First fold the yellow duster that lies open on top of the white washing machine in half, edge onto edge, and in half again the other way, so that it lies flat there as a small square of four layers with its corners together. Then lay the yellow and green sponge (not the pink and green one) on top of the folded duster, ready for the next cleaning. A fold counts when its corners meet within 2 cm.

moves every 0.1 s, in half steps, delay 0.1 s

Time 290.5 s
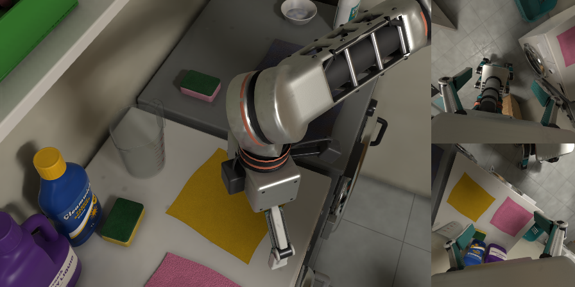C554 R512665334500600500534500406144e582604380 L560662229500600500465500594144e599611156

hold
R500492500 L500494500e506488502
R502478501e506478499 L502478501e516466505
R504458501499500502500e510458498 L503458503499500502500e525440510
R504440501e511442496 L504440501e530424514
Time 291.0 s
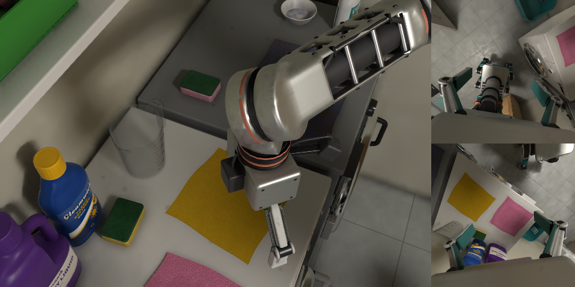C554 R512663334500600500534500406144e583603380 L560660229500600500465500594144e600609156

R503432500e509432492 L503432500e529420515
R497438500e503434490 L498438499e522428510
R496448499e501438493 L496446499e517436508
R497452500501500498500e499444494 L497452500501500498500e511442506
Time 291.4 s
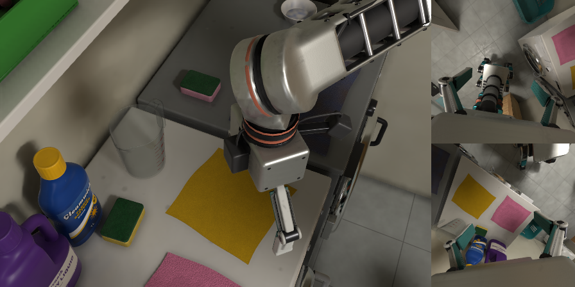C554 R512652334499600499534500406144e584593379 L561649229500600499465500594144e605596159

R498458499e497446497 L497458500e507444503
R498468499e494456501 L498468499e503454500
Le501472498
hold
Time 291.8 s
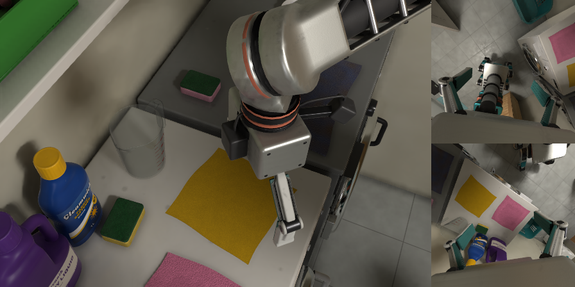C554 R512645334500600500534500406144e584583378 L560642229500600500465500594144e606586160

hold
L500500500
hold
hold
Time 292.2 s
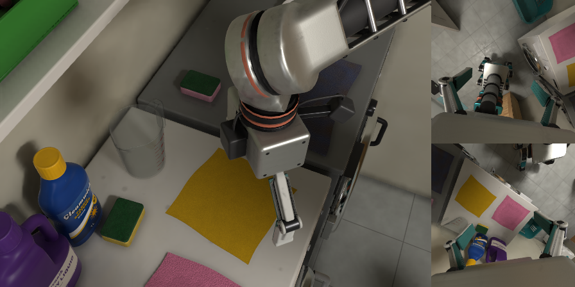C554 R512645334500600500534500406144e583582378 L560642229500600500465500594144e606585159

R498542532500488500485
R498586563500474500470
R497626590500464500500
R496634597500462500460
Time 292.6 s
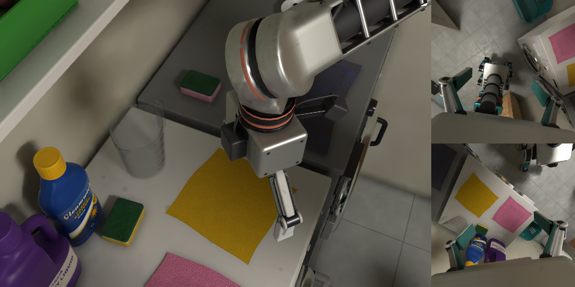C554 R512653340500600500542500409139e583587383 L560642229500600500465500594144e606585159

R494632596500462500470e503640582
R495628591500464500479e508646573
R497616583502466501500e509642559
R498604576502472501500e513632544
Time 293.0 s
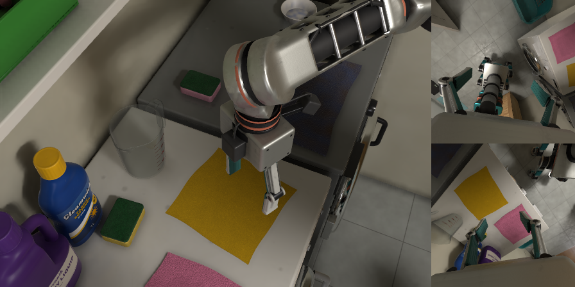C554 R511675356500600499561499421084e584610397 L560642229500600500465500594144e606585159

R498588566503474500486e506644531
R497576552503478500500e502670517
R496566546503480500500e499666504
R496562543502484501500
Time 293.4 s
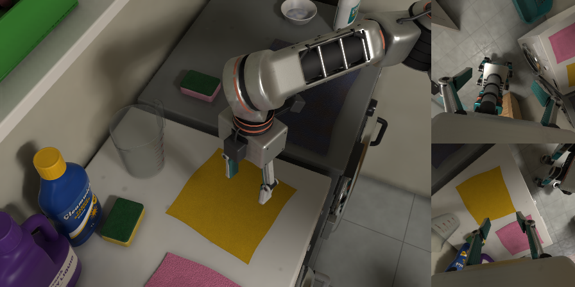C554 R511690366500600499573499431070e586636404 L560642229500600500465500594144e606585159

R500560544503486500500
R502564545503484500491
R499576548503482500500
R498586547501482498500
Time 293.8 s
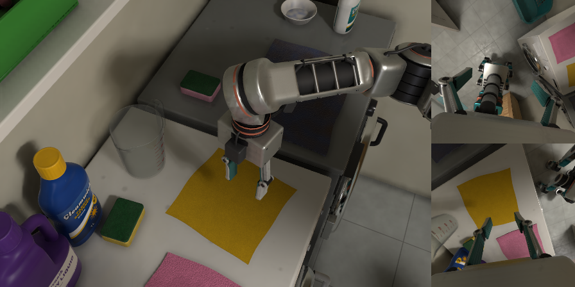C554 R511701374500600500579500439061e587657403 L560642229500600500465500594144e606585159

R499582533e513586477
R500562516502494501500
R500536503502498501500
hold
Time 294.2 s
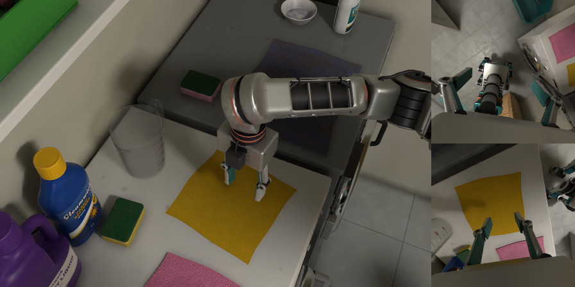C554 R511714379500600499583500444061e589672399 L560642229500600500465500594144e606585159

hold
hold
hold
R501540498
R500578497
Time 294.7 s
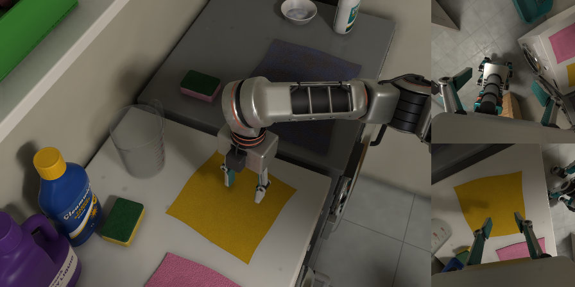C554 R511715379500600500583500444061e589674398 L560642229500600500465500594144e606585159

R501600496e511588460
R498586499e511578460
R500564500e508560468
R500544500e506540477
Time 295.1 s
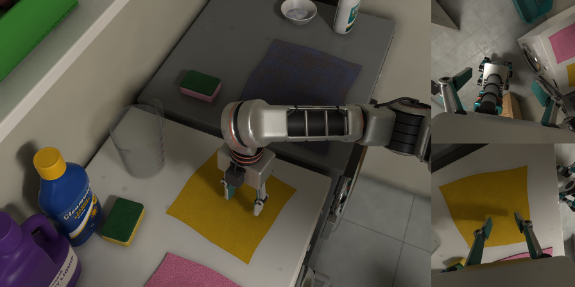C554 R511730379500600500583499444061e591685393 L560642230500600500465500594144e606585159

R501526498
hold
hold
R500506500
hold
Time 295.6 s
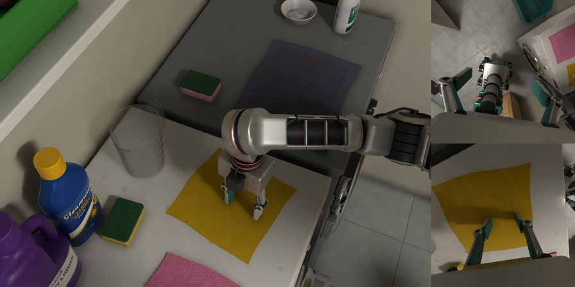C554 R511734378500600500583500444061e591690390 L560642229500600500465500594144e606585159

R501506498
R509506495500498500500
R520504491500496500500
R534504486500492500500
R545504482500492500500
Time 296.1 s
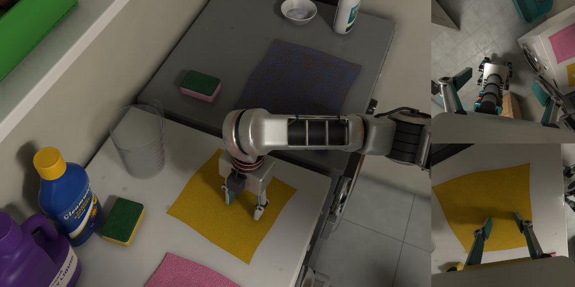C554 R512734378500600500583500445060e592690391 L560642229500600500465500594144e606585159

R553504479500490500500
R560504474500488500500
R562504471500488500500e548510511
R564504472501488498500e548510508
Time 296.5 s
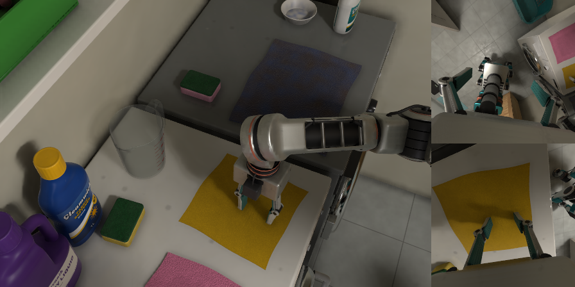C554 R520734375499600500586501450060e599690393 L560642229500600500465500594144e606585159

R559504475500488497500
R554504477500490497500
R546504481498490499500
R538504485
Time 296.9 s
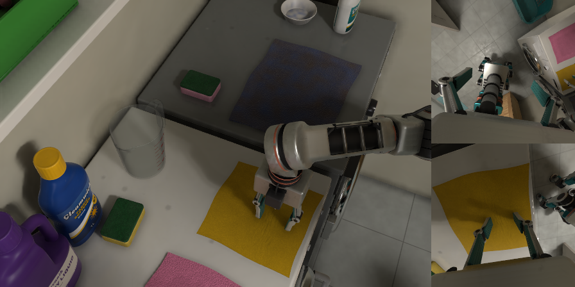C554 R529734370499600500590501456060e607692394 L560642229500600500465500594144e606585159

R524504489
R512500494
R505484497
R505466497499498502500
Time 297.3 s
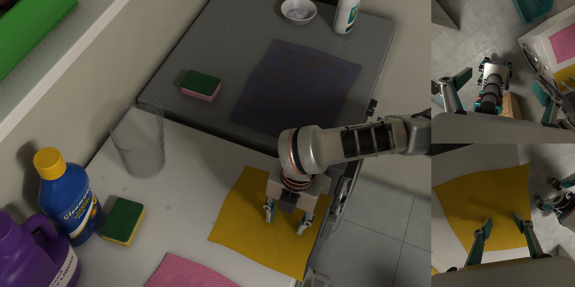C554 R534734368499600500591501458060e611692395 L560642229500600500465500594144e606585159

R517450495488494518500e546506504
R533446494475488537503e602560469
R552458493464486554500e656608425
R561470495461484564505e676620390
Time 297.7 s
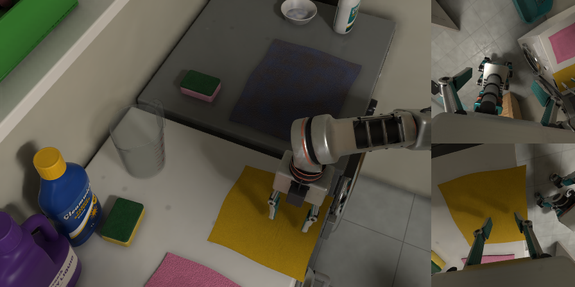C554 R536727367491599494592506461061e617693395 L560642229500600500465500594144e606585159

R562482496460484568500e679612362
R559486497464484566500e650596346
R542490498475490547500e607552393
Re568506460
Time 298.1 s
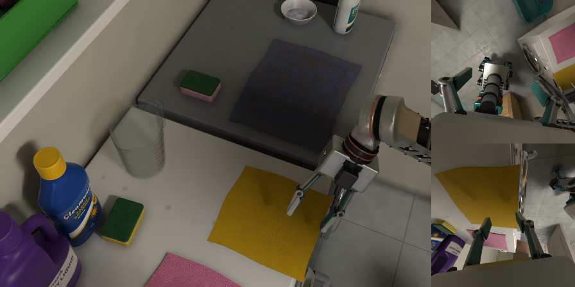C554 R546722366457585471588533465066e645712374 L560642229500600500465500594144e606585159

Re546468519
Re538454541
R503502500497498503500e544456535
R518510497487492523500e562492471
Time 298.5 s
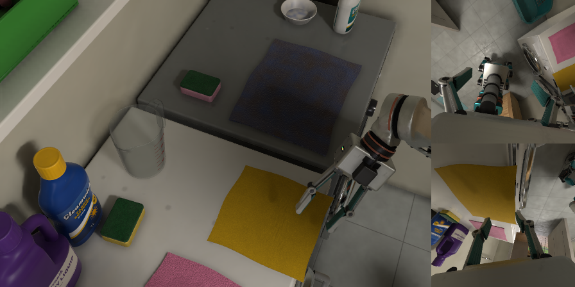C554 R549722366448579466585540465066e655710371 L560642230500600500465500594144e606585159

R532520495479488542500
R534534496478488546500
R524540496485490537500
R508534496494494521500
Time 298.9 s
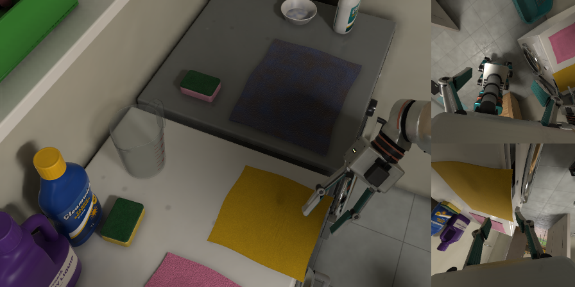C554 R553725365438565456578552465066e665712360 L560642229500600500465500594144e606585159

R501520498
hold
hold
hold
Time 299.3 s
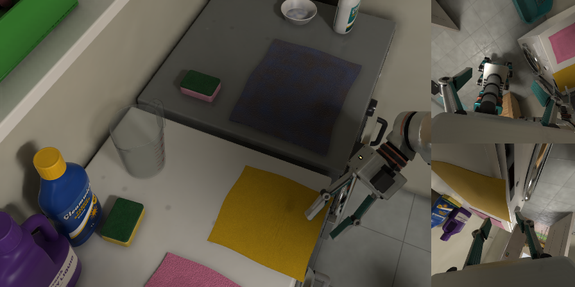C554 R554729364433558453574558466066e665716352 L560642229500600500465500594144e606585159

R490522502e497500503
R481540505e493500505
R470544512500502500500e482504509
R462530515
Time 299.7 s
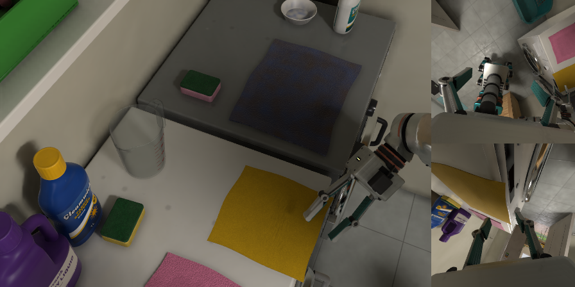C554 R553732365434558453574557466066e665716352 L560642229500600500465500594144e606585159

R466506516
R476486511
R487468507
R496460502500500500481
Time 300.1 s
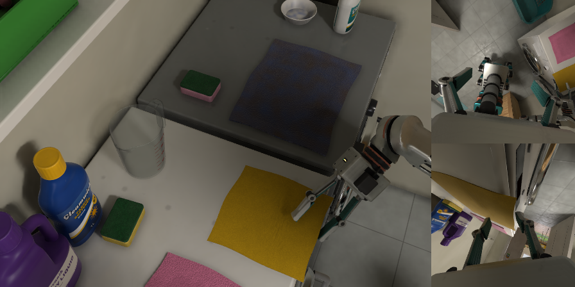C554 R547734367433558453574558465066e661717355 L560642229500600500465500594144e606585159

R504466498
R512478494500500500460
R516492493500500500469
R516500493500500500471
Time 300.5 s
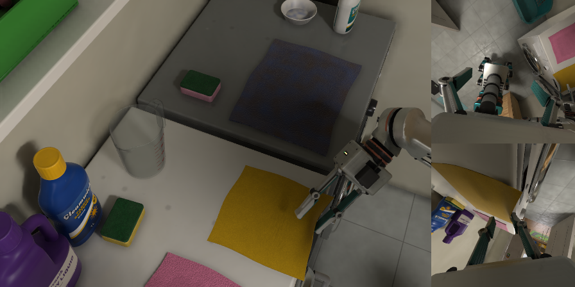C554 R547729367433558453574557465029e662714359 L560642229500600500465500594144e606585159

R515508491
R512510492
R508510493
hold
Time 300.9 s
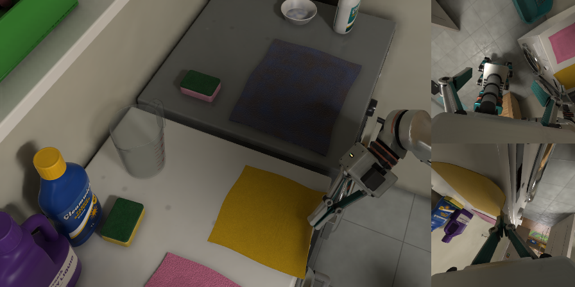C554 R550729366433558453574557465002e664714357 L560642229500600500465500594144e606585159

hold
hold
hold
R486474504500500497500e487494526
R473450511497500495500e475484557
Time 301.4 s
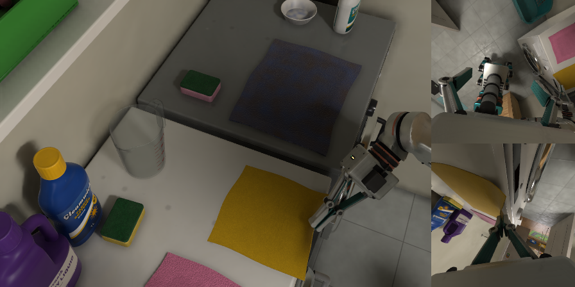C554 R550730365433558453574557465002e665714356 L560642229500600500465500594144e606585159

R456434519495500491500
R450438524494500488500
R443446526493500484500
R439456528492500481500
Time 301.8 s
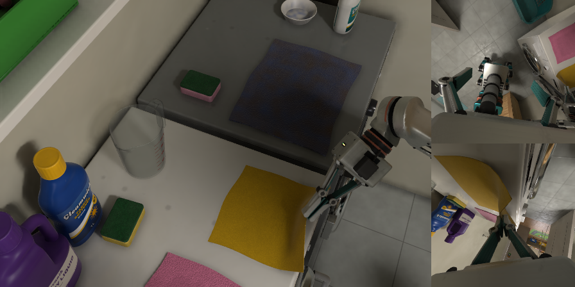C554 R545721368436560452577553464002e660710368 L560642229500600500465500594144e606585159

R433468528490500477500
R429480530489500476500
R427492533489500473500
R427502533487502471500
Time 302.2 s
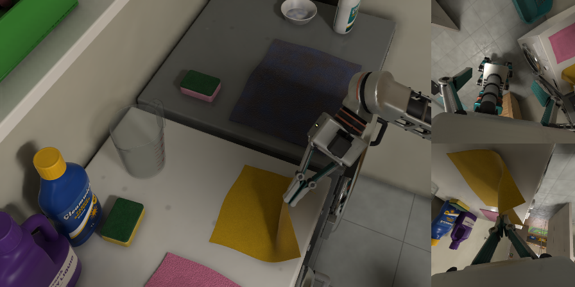C554 R534715373444565448583541462002e647700386 L560642229500600500465500594144e606585159

R427514533488502470500
R430524533487502469500
R434536531487502469500
R439548528487502469500
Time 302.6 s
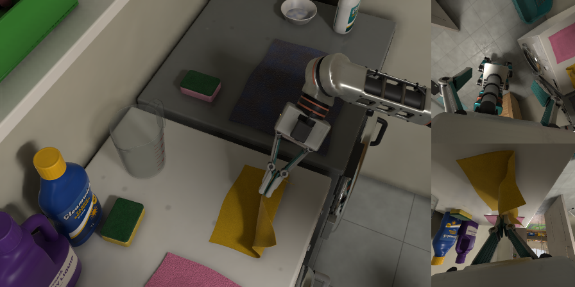C554 R521717379456569442588523459002e631690398 L560642229500600500465500594144e606585159

R447560524489502473500
R458564520492500475500
R473550514
hold
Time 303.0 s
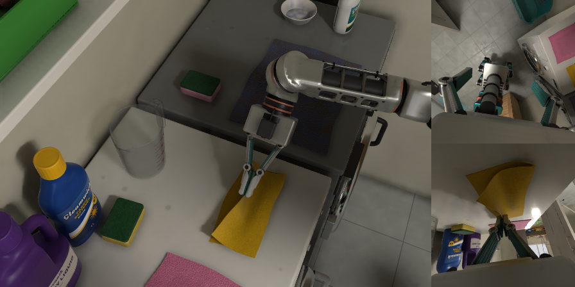C554 R512726383468570436591503458002e614682402 L560642229500600500465500594144e606585159

R496508502501502498500
R500500500500502500500
hold
hold
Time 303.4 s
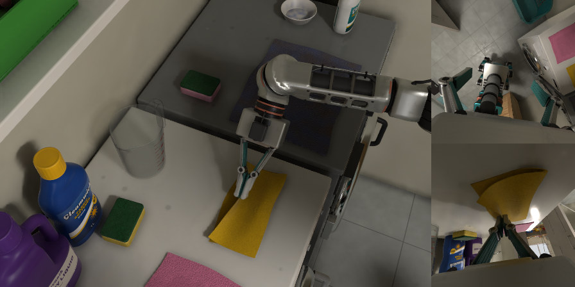C554 R510729384470571436590501457002e611681401 L560642229500600500465500594144e606585159

hold
hold
hold
R497498500500500500518
R496496502500500500538
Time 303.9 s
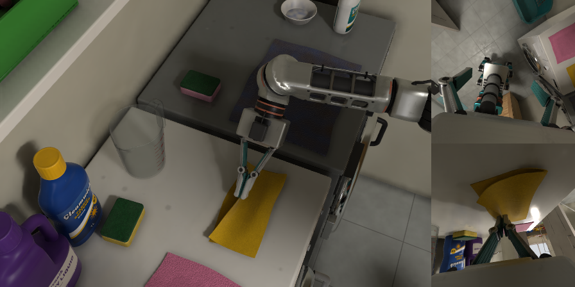C554 R510729384469571436590500457002e611682401 L560642229500600500465500594144e606585159

R492488504
R490480502504496498525
R497468495524476499500
R507460485550454499508
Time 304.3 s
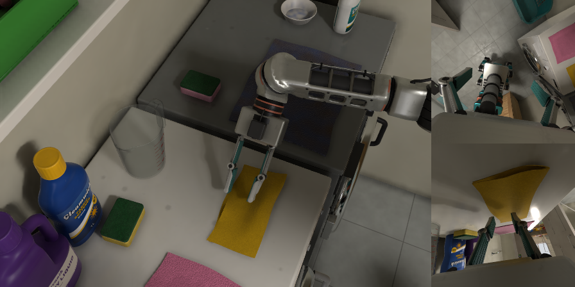C554 R509728385470571436591500458047e610680402 L560642229500600500465500594144e606585159

R515466476570436500500
R517480473579428497507
R519502474582424497500
R516518477579426497503
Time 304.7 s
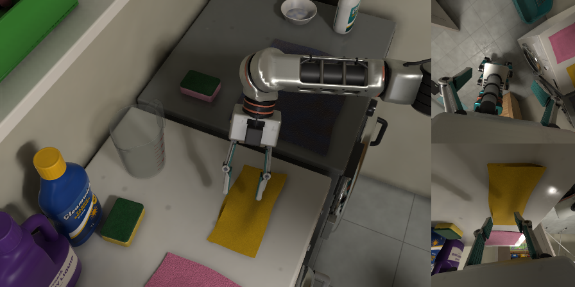C554 R511722382488590457599508489063e603668405 L560642229500600500465500594144e606585159

R515542481564440498500
R510556488544458500500
R506558492526476500500
R503548497513486500500
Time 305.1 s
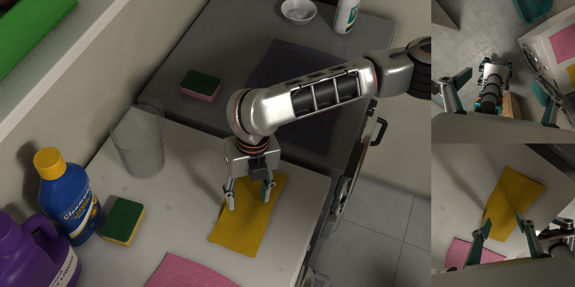C554 R513728378500600494596502529066e594656406 L560642229500600500465500594144e606585159

R500528497
hold
R500504500
hold
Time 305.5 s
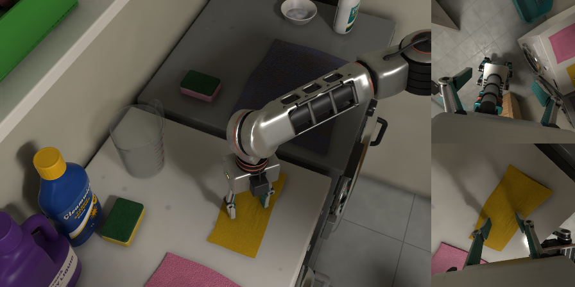C554 R513733378500600500594500535066e592653405 L560642229500600500465500594144e606585159

hold
hold
hold
hold
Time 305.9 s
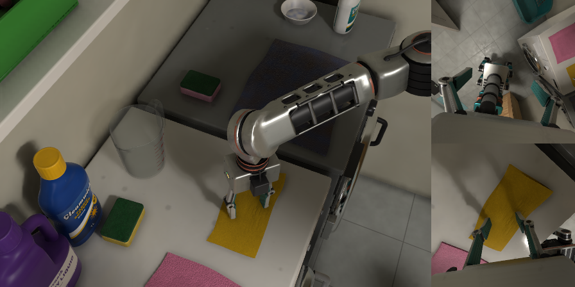C554 R513733378500600500594500535066e592653405 L560642229500600500465500594144e606585159

R507504498500524500500
R514504496500546500500
R518504494501564498500
R521504494500570497500
R521504494500572497500
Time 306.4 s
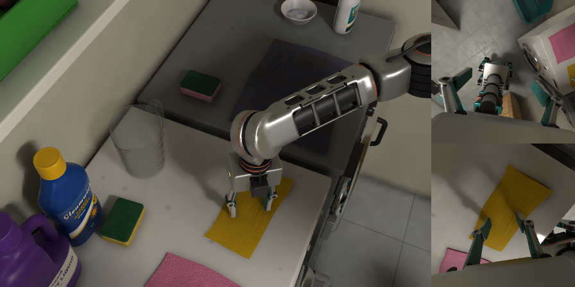C554 R515733377499600500599501516066e594655406 L560642229500600500465500594144e606585159

R521504494498572499500
R522504495500572500500
R522504495500570500500
R522504495500570497500
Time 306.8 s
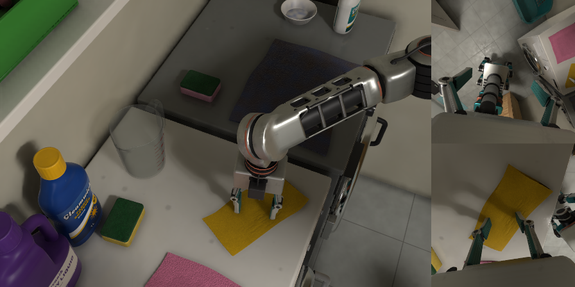C554 R518733376499600500597501475066e596657406 L560642229500600500465500594144e606585159

R521504494498572499500
R521504494498572499500
R521504494498572499500
R521504494498572499500
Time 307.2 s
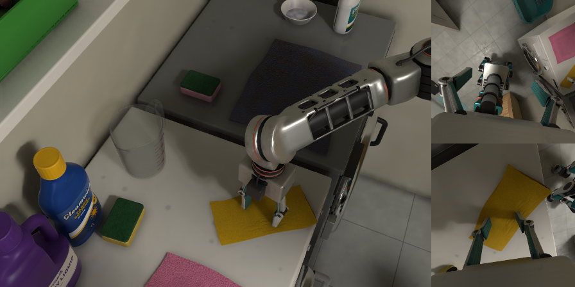C554 R521733374499600500579501439066e599658407 L560642229500600500465500594144e606585159

R521504494498572499500
R522504495498572499500
R522504495500568497500
R515504497500548497500
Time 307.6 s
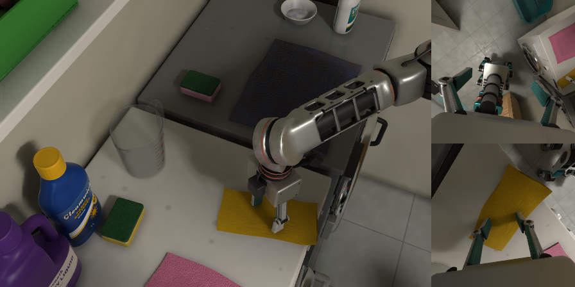C554 R524733373499600500548501412066e601659407 L560642229500600500465500594144e606585159

R508502499
R503486500498510499500
R504468498499500502500
R515452494496484515500
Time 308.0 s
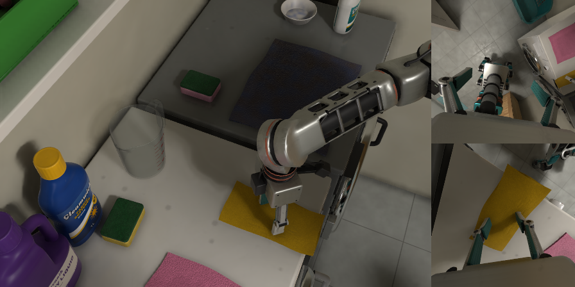C554 R526733373500600501529501404066e602659408 L560642229500600500465500594144e606585159

R530450488496468530500
R545462485494454542500
R551474485495446550500
R554484482496442553500
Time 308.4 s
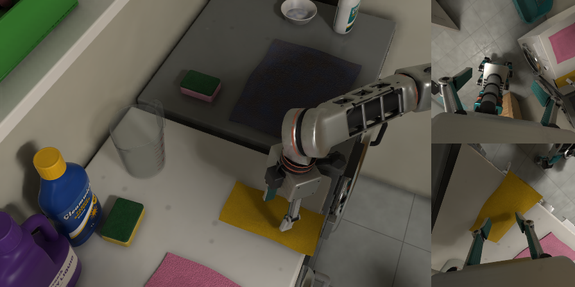C554 R530725371486599497542503409066e615670407 L560642229500600500465500594144e606585159

R553488479496442553500
R553490479496442553500
R553490479496440553500
R553494479494440555500e625602359
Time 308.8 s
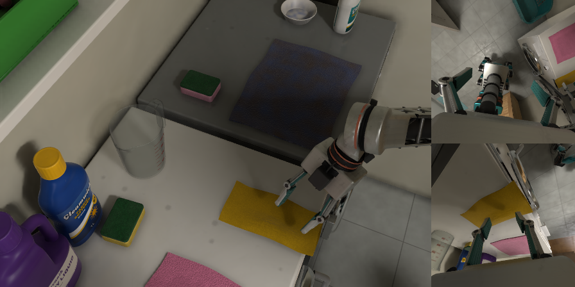C554 R539723367459590486567519428066e643693393 L560642229500600500465500594144e606585159

R553496479494440555500e603586357
R552508480494444555500e581574355
R548520482494448555500e558560364
R534536486495462545500
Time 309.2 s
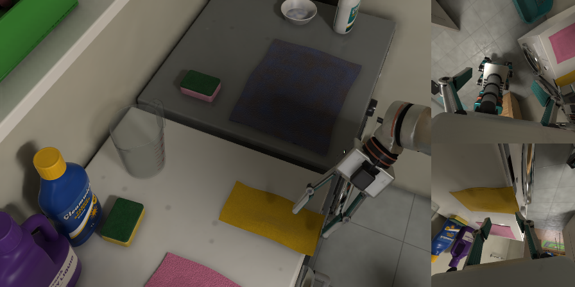C554 R548722363441573466578541453066e661709369 L560642229500600500465500594144e606585159

R520542491496476533500e523530418
R509534495e512514456
R504520498499496507500e508504483
hold
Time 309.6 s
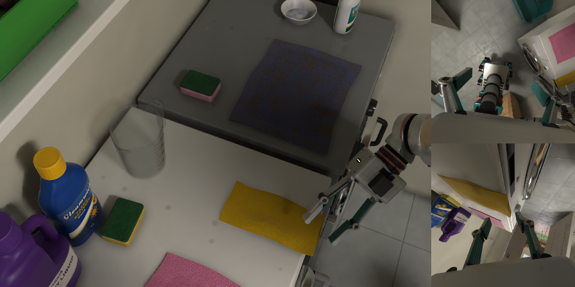C554 R552728361434559453575557465066e666715353 L560642229500600500465500594144e606585159

hold
hold
R488522498
R477540500500502500500e485510493
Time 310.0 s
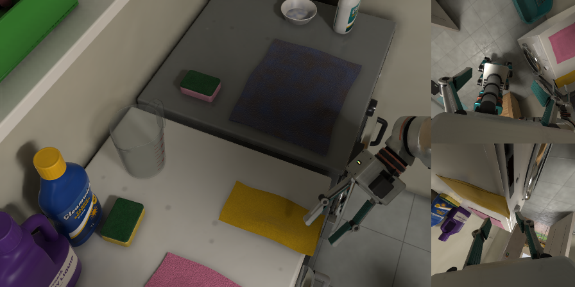C554 R553729361433558453574557466066e667715352 L560642229500600500465500594144e606585159

R465544505e482506506
R462530513e479502519
R466504514
R476484511
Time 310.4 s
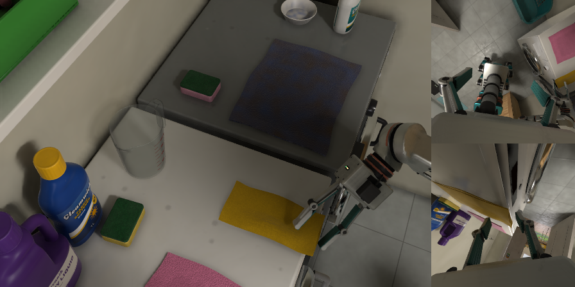C554 R547735363433558453574557465066e664716353 L560642229500600500465500594144e606585159

R485468506
R496462502500502500481
R506468499
R514478496500502500460
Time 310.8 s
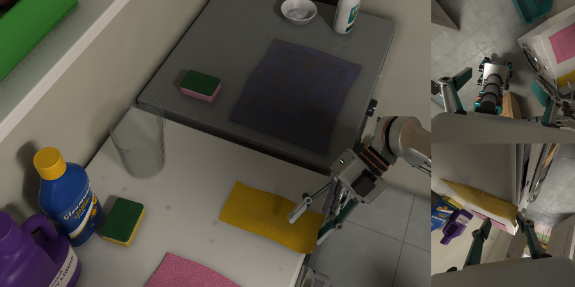C554 R545730364433558454574557465065e662715358 L560642229500600500465500594144e606585159

R516490493500500500465
R515500491500500500465
R512508492
R510512490
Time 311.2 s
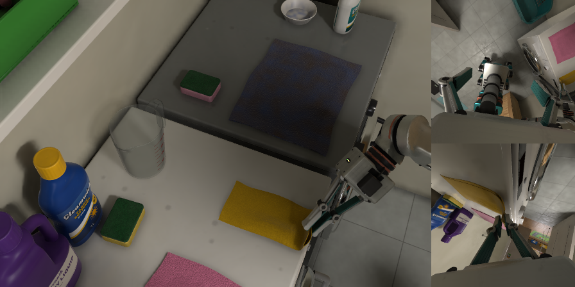C554 R547729363433558454574557464003e664714358 L560642229500600500465500594144e606585159

hold
hold
hold
hold
R484478507498500496500
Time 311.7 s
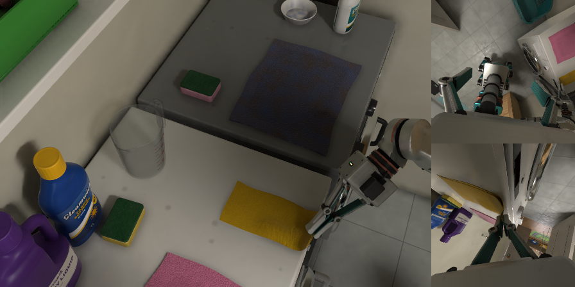C554 R548730361432558454573558464003e666714356 L560642229500600500465500594144e606585159

R467456515498500493500e467482563
R452440521496500489500
R448440522494500488500
R444448524491500485500 L500500500
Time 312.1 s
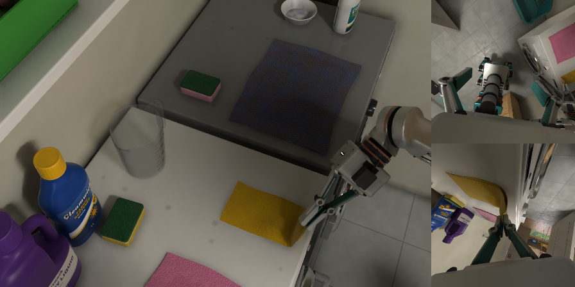C554 R543723364435560453576554464003e662712364 L560642229500600500465500594144e606585159

R442456527491500482500
R436466528489500478500
R434476531489500476500
R431488531489500473500
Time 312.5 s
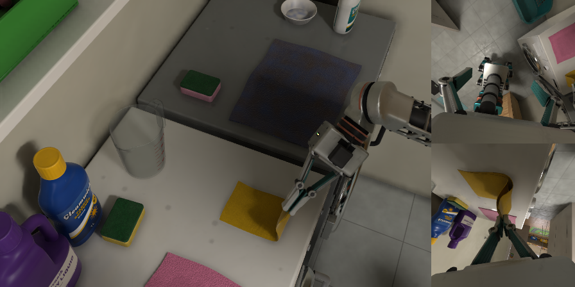C554 R533716369442564449581543461003e651703382 L560642229500600500465500594144e606585159

R430498533487502471500
R428510532487502469500
R430520533487502469500
R432530530487500469500
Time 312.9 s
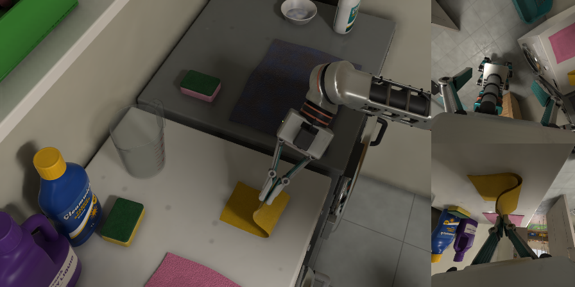C554 R521716374454568443587525458003e635692395 L560642229500600500465500594144e606585159

R438542529487500469500
R446554526489502473500e405466513
R454558522490502477500
R470544515494502485500
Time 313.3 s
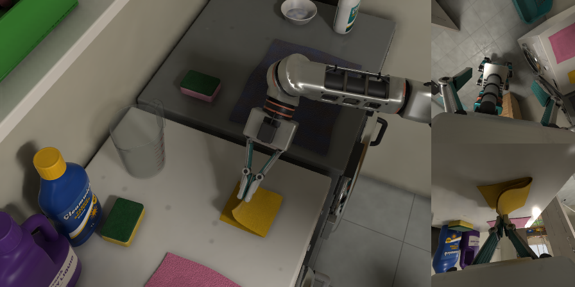C554 R511723379466570437590505457003e617683401 L560642229500600500465500594144e606585159

R485524509
hold
hold
hold
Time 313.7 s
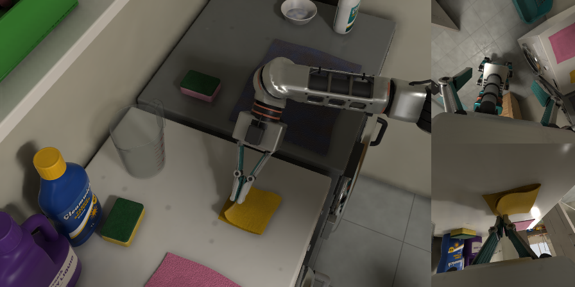C554 R508727381469570436590500457003e610681401 L560642229500600500465500594144e606585159

R497498500500500500517
R495494503500500500537
R492488504
R492480504503496500536
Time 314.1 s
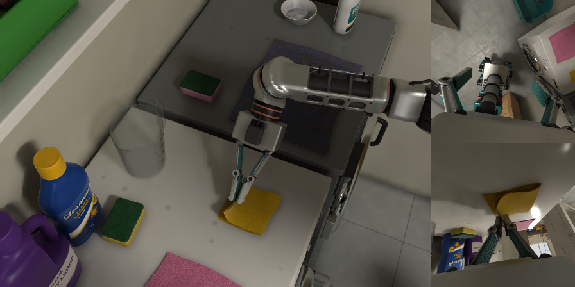C554 R508727381469571436590500457015e610681401 L560642229500600500465500594144e606585159

R503470497516470505500
R516462493534440512500
R529468487545418518500
R533480485549410519503
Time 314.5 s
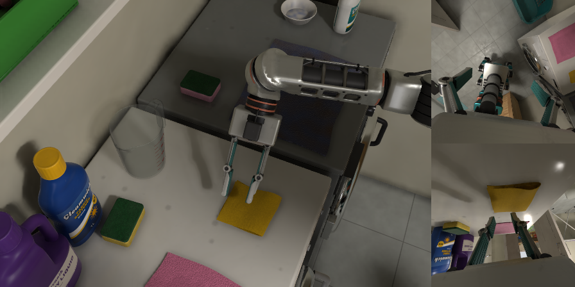C554 R509722381479577439597508476042e606677403 L560642230500600500465500594144e606585159

R534492486550408517500
R533496488550408517500
R533500488550408517500
R533506488550408517504
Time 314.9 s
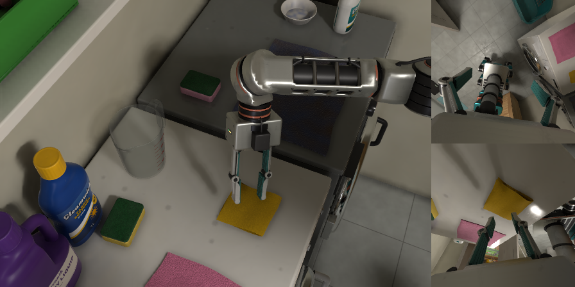C554 R514720378498591459593517533045e600668404 L560642230500600500465500594144e606585159

R532514490549408519500
R529526490547410518500
R523542490539426516500
R516554493530446511500
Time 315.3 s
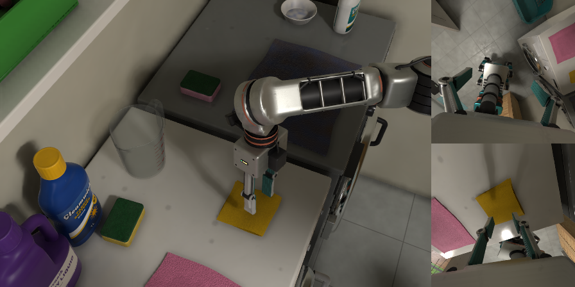C554 R519723376503599488561508579049e599667405 L560642229500600500465500594144e606585159

R511554496518468507500
R505544497510480503500
R504528498
R503514497502496501500
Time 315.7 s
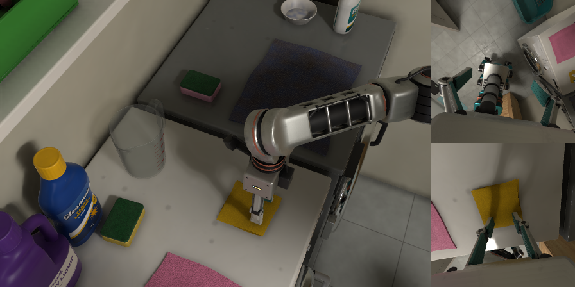C554 R521732375501600500543500590049e600672403 L560642229500600500465500594144e606585159

hold
hold
hold
R486462499500500503505
R467426496502498507518
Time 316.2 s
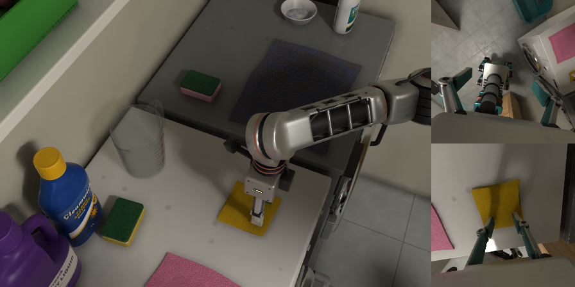C554 R521732375500600500542500591049e601673403 L560642229500600500465500594144e606585159

R428412491506496518500
R400432483508496525526
R389458485509496528500
R395474487508496525500
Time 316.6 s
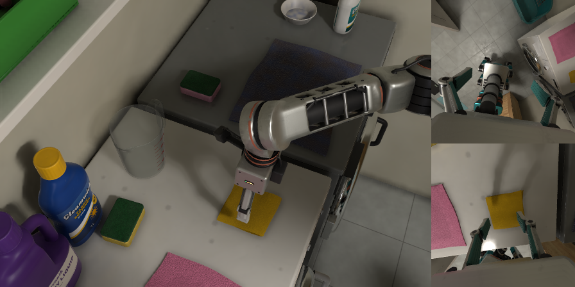C554 R512721374492600503540500592080e594664404 L560642229500600500465500594144e606585159

R402482490507494523513
R401486489508494525500e457522473
R393490486509494528500e454566458
R381496481509494530514e450590444
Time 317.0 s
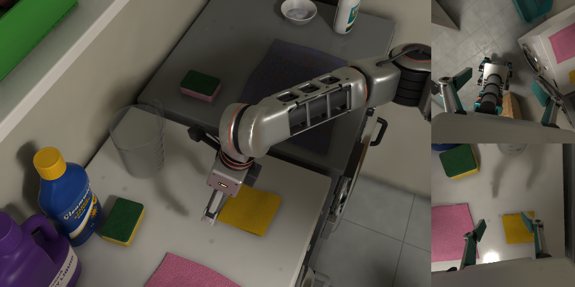C554 R495716373479597508537500593094e585658402 L560642229500600500465500594144e606585159

R370498480510494532500
R363502479511494534513
R361504478512494536500
R370508480512492533508
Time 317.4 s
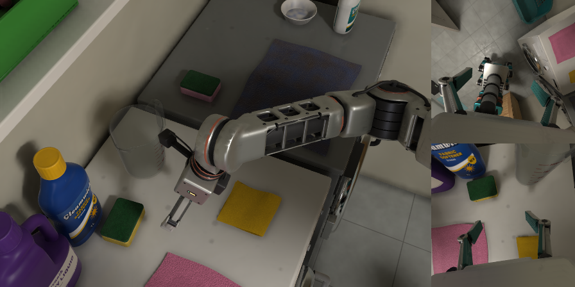C554 R474716370463592513534501594118e575673391 L560642229500600500465500594144e606585159

R390508483510494529500
R418506487507496523500
R452502492505498517500
hold
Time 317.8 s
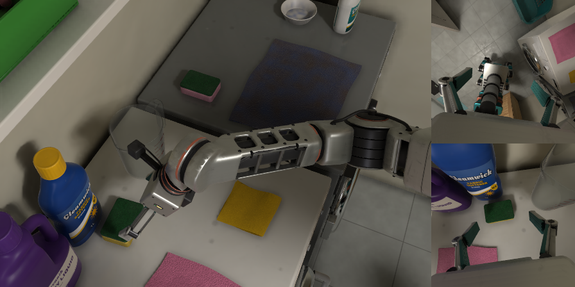C554 R454717368449584517531500595127e567680381 L560642229500600500465500594144e607585159

R494502498
R498502499
hold
R493510499
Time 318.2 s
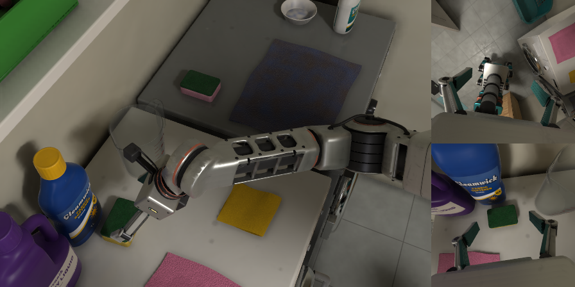C554 R452717367445582517530500595127e567680380 L560642229500600500465500594144e606585159

R477536500
R466560498500502500500
R467570499
R477562500
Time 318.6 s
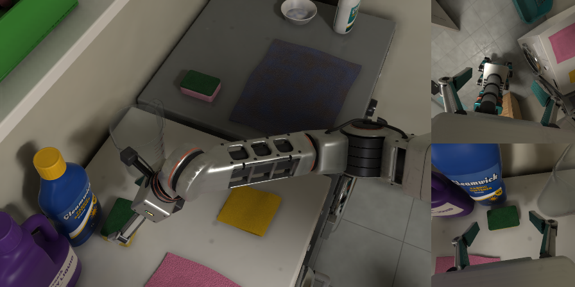C554 R449722368445582517530500595127e565682377 L560642229500600500465500594144e606585159

R489548501
R493534502
R497522500
hold
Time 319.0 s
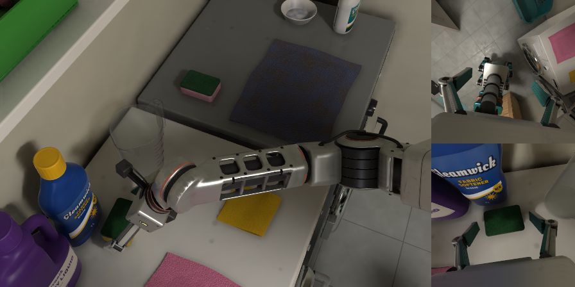C554 R446731368445582518531500595127e564684373 L560642229500600500465500594144e606585159

R500502500
R500498500500500500460
R500498500500500500460
R500500500500500500460
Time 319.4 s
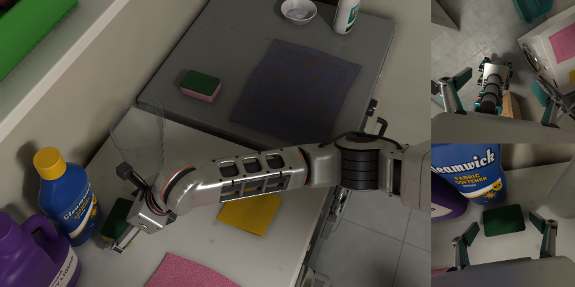C554 R446732368445582518531500595127e564685373 L560642229500600500465500594144e606585159

R500500500500500500467
R500500500
hold
hold
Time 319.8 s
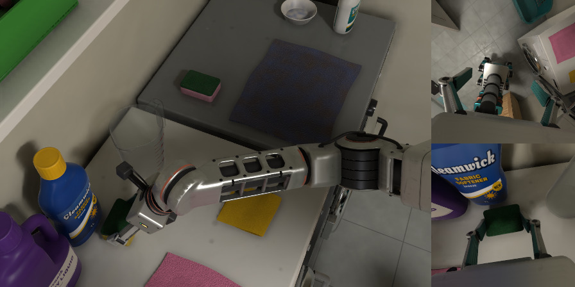C554 R446732368445582518531500595084e564685373 L560642229500600500465500594144e606585159

hold
R509486502
R520468504e513496519
R538444507
R556430510
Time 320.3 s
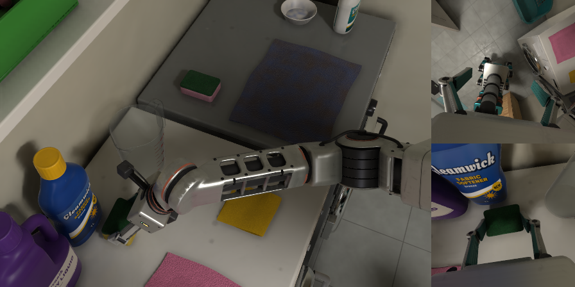C554 R447730368445582518531500595084e565684375 L560642229500600500465500594144e606585159

R580434516500502500500
R601450518500504500500
R617470520500508497500e582452592
R623484523500508497500e583422595
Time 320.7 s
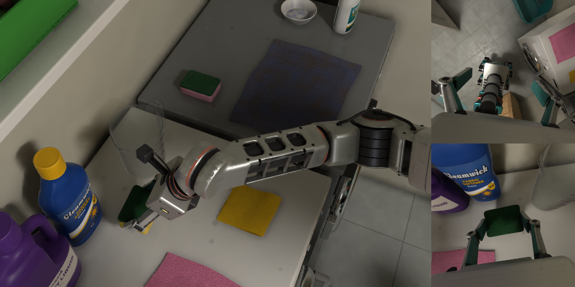C554 R459719370445581518532500595084e573680386 L560642229500600500465500594144e606585159

R614494518500508497500e577418583
R601498515e572448561
R595500510500504497500e572504532
R600500514500506497500e583544518
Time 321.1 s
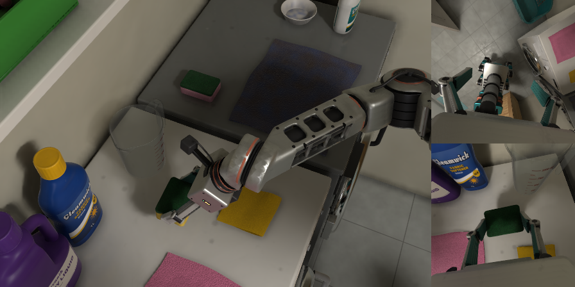C554 R478717373446581521536500593084e587668400 L560642229500600500465500594144e606585159

R612498521500508497500e595556513
R622498524500510500500e603558506
R625500527501510498500e612560501
R618516523501510498500
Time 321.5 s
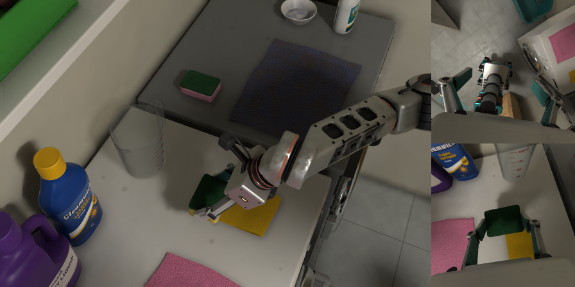C554 R496717375447582522539501592084e603677402 L560642229500600500465500594144e606585159

R603534522501508498500
R570554515
R539562509
R513558503
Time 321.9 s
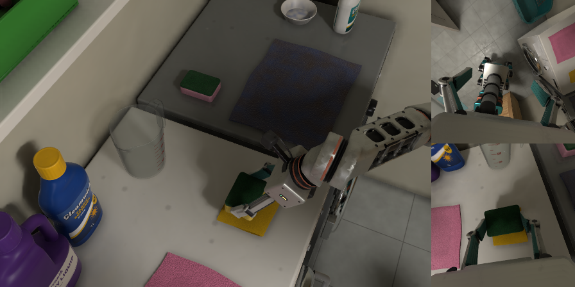C554 R514721377447582524543500590084e621687400 L560642229500600500465500594144e606585159

R503546503
R502530501
hold
hold
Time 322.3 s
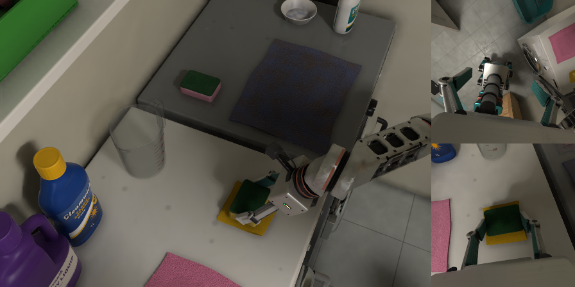C554 R516729378448582525543500590084e625690398 L560642229500600500465500594144e606585159

hold
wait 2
R500498500500500500532
R500492500
R501480498
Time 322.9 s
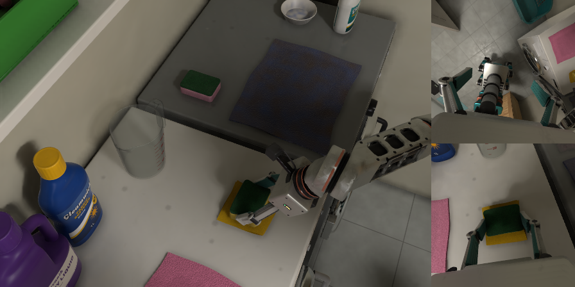C554 R516730378448582525543500590084e625690398 L560642229500600500465500594144e606585159

R505464497
R509444495e491486508
R516426493e491482511
R529412487e490474515
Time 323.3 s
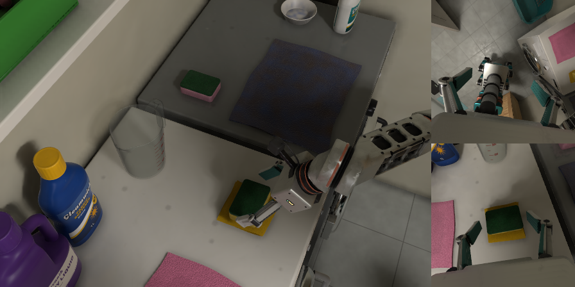C554 R517723377448582525543500590116e624688399 L560642229500600500465500594144e606585159

R539400483e492466519
R549396478
R552400478
R538430485
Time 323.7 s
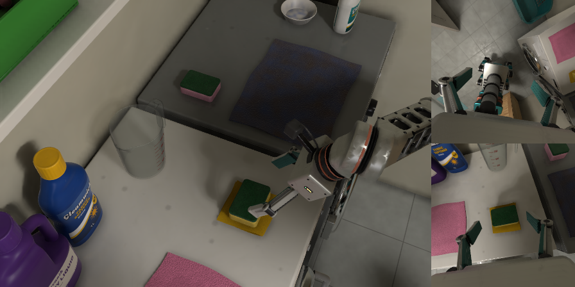C554 R523707374448582525543500590116e624684402 L560642229500600500465500594144e606585159

R520464491
hold
hold
hold
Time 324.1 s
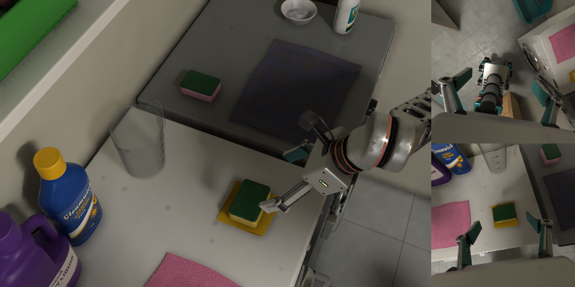C554 R527700373448582525543500590116e623679404 L560642229500600500465500594144e606585159

hold
hold
hold
hold
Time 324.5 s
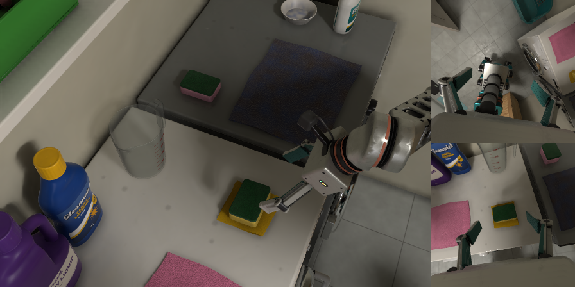C554 R527700373448582525543500590116e623679404 L560642229500600500465500594144e606585159

hold
hold
hold
hold
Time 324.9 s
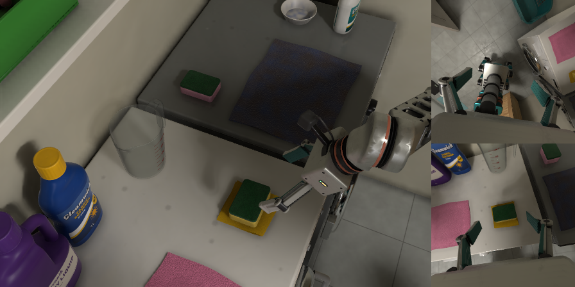C554 R527700373448582525543500590116e623679404 L560642229500600500465500594144e606585159

done
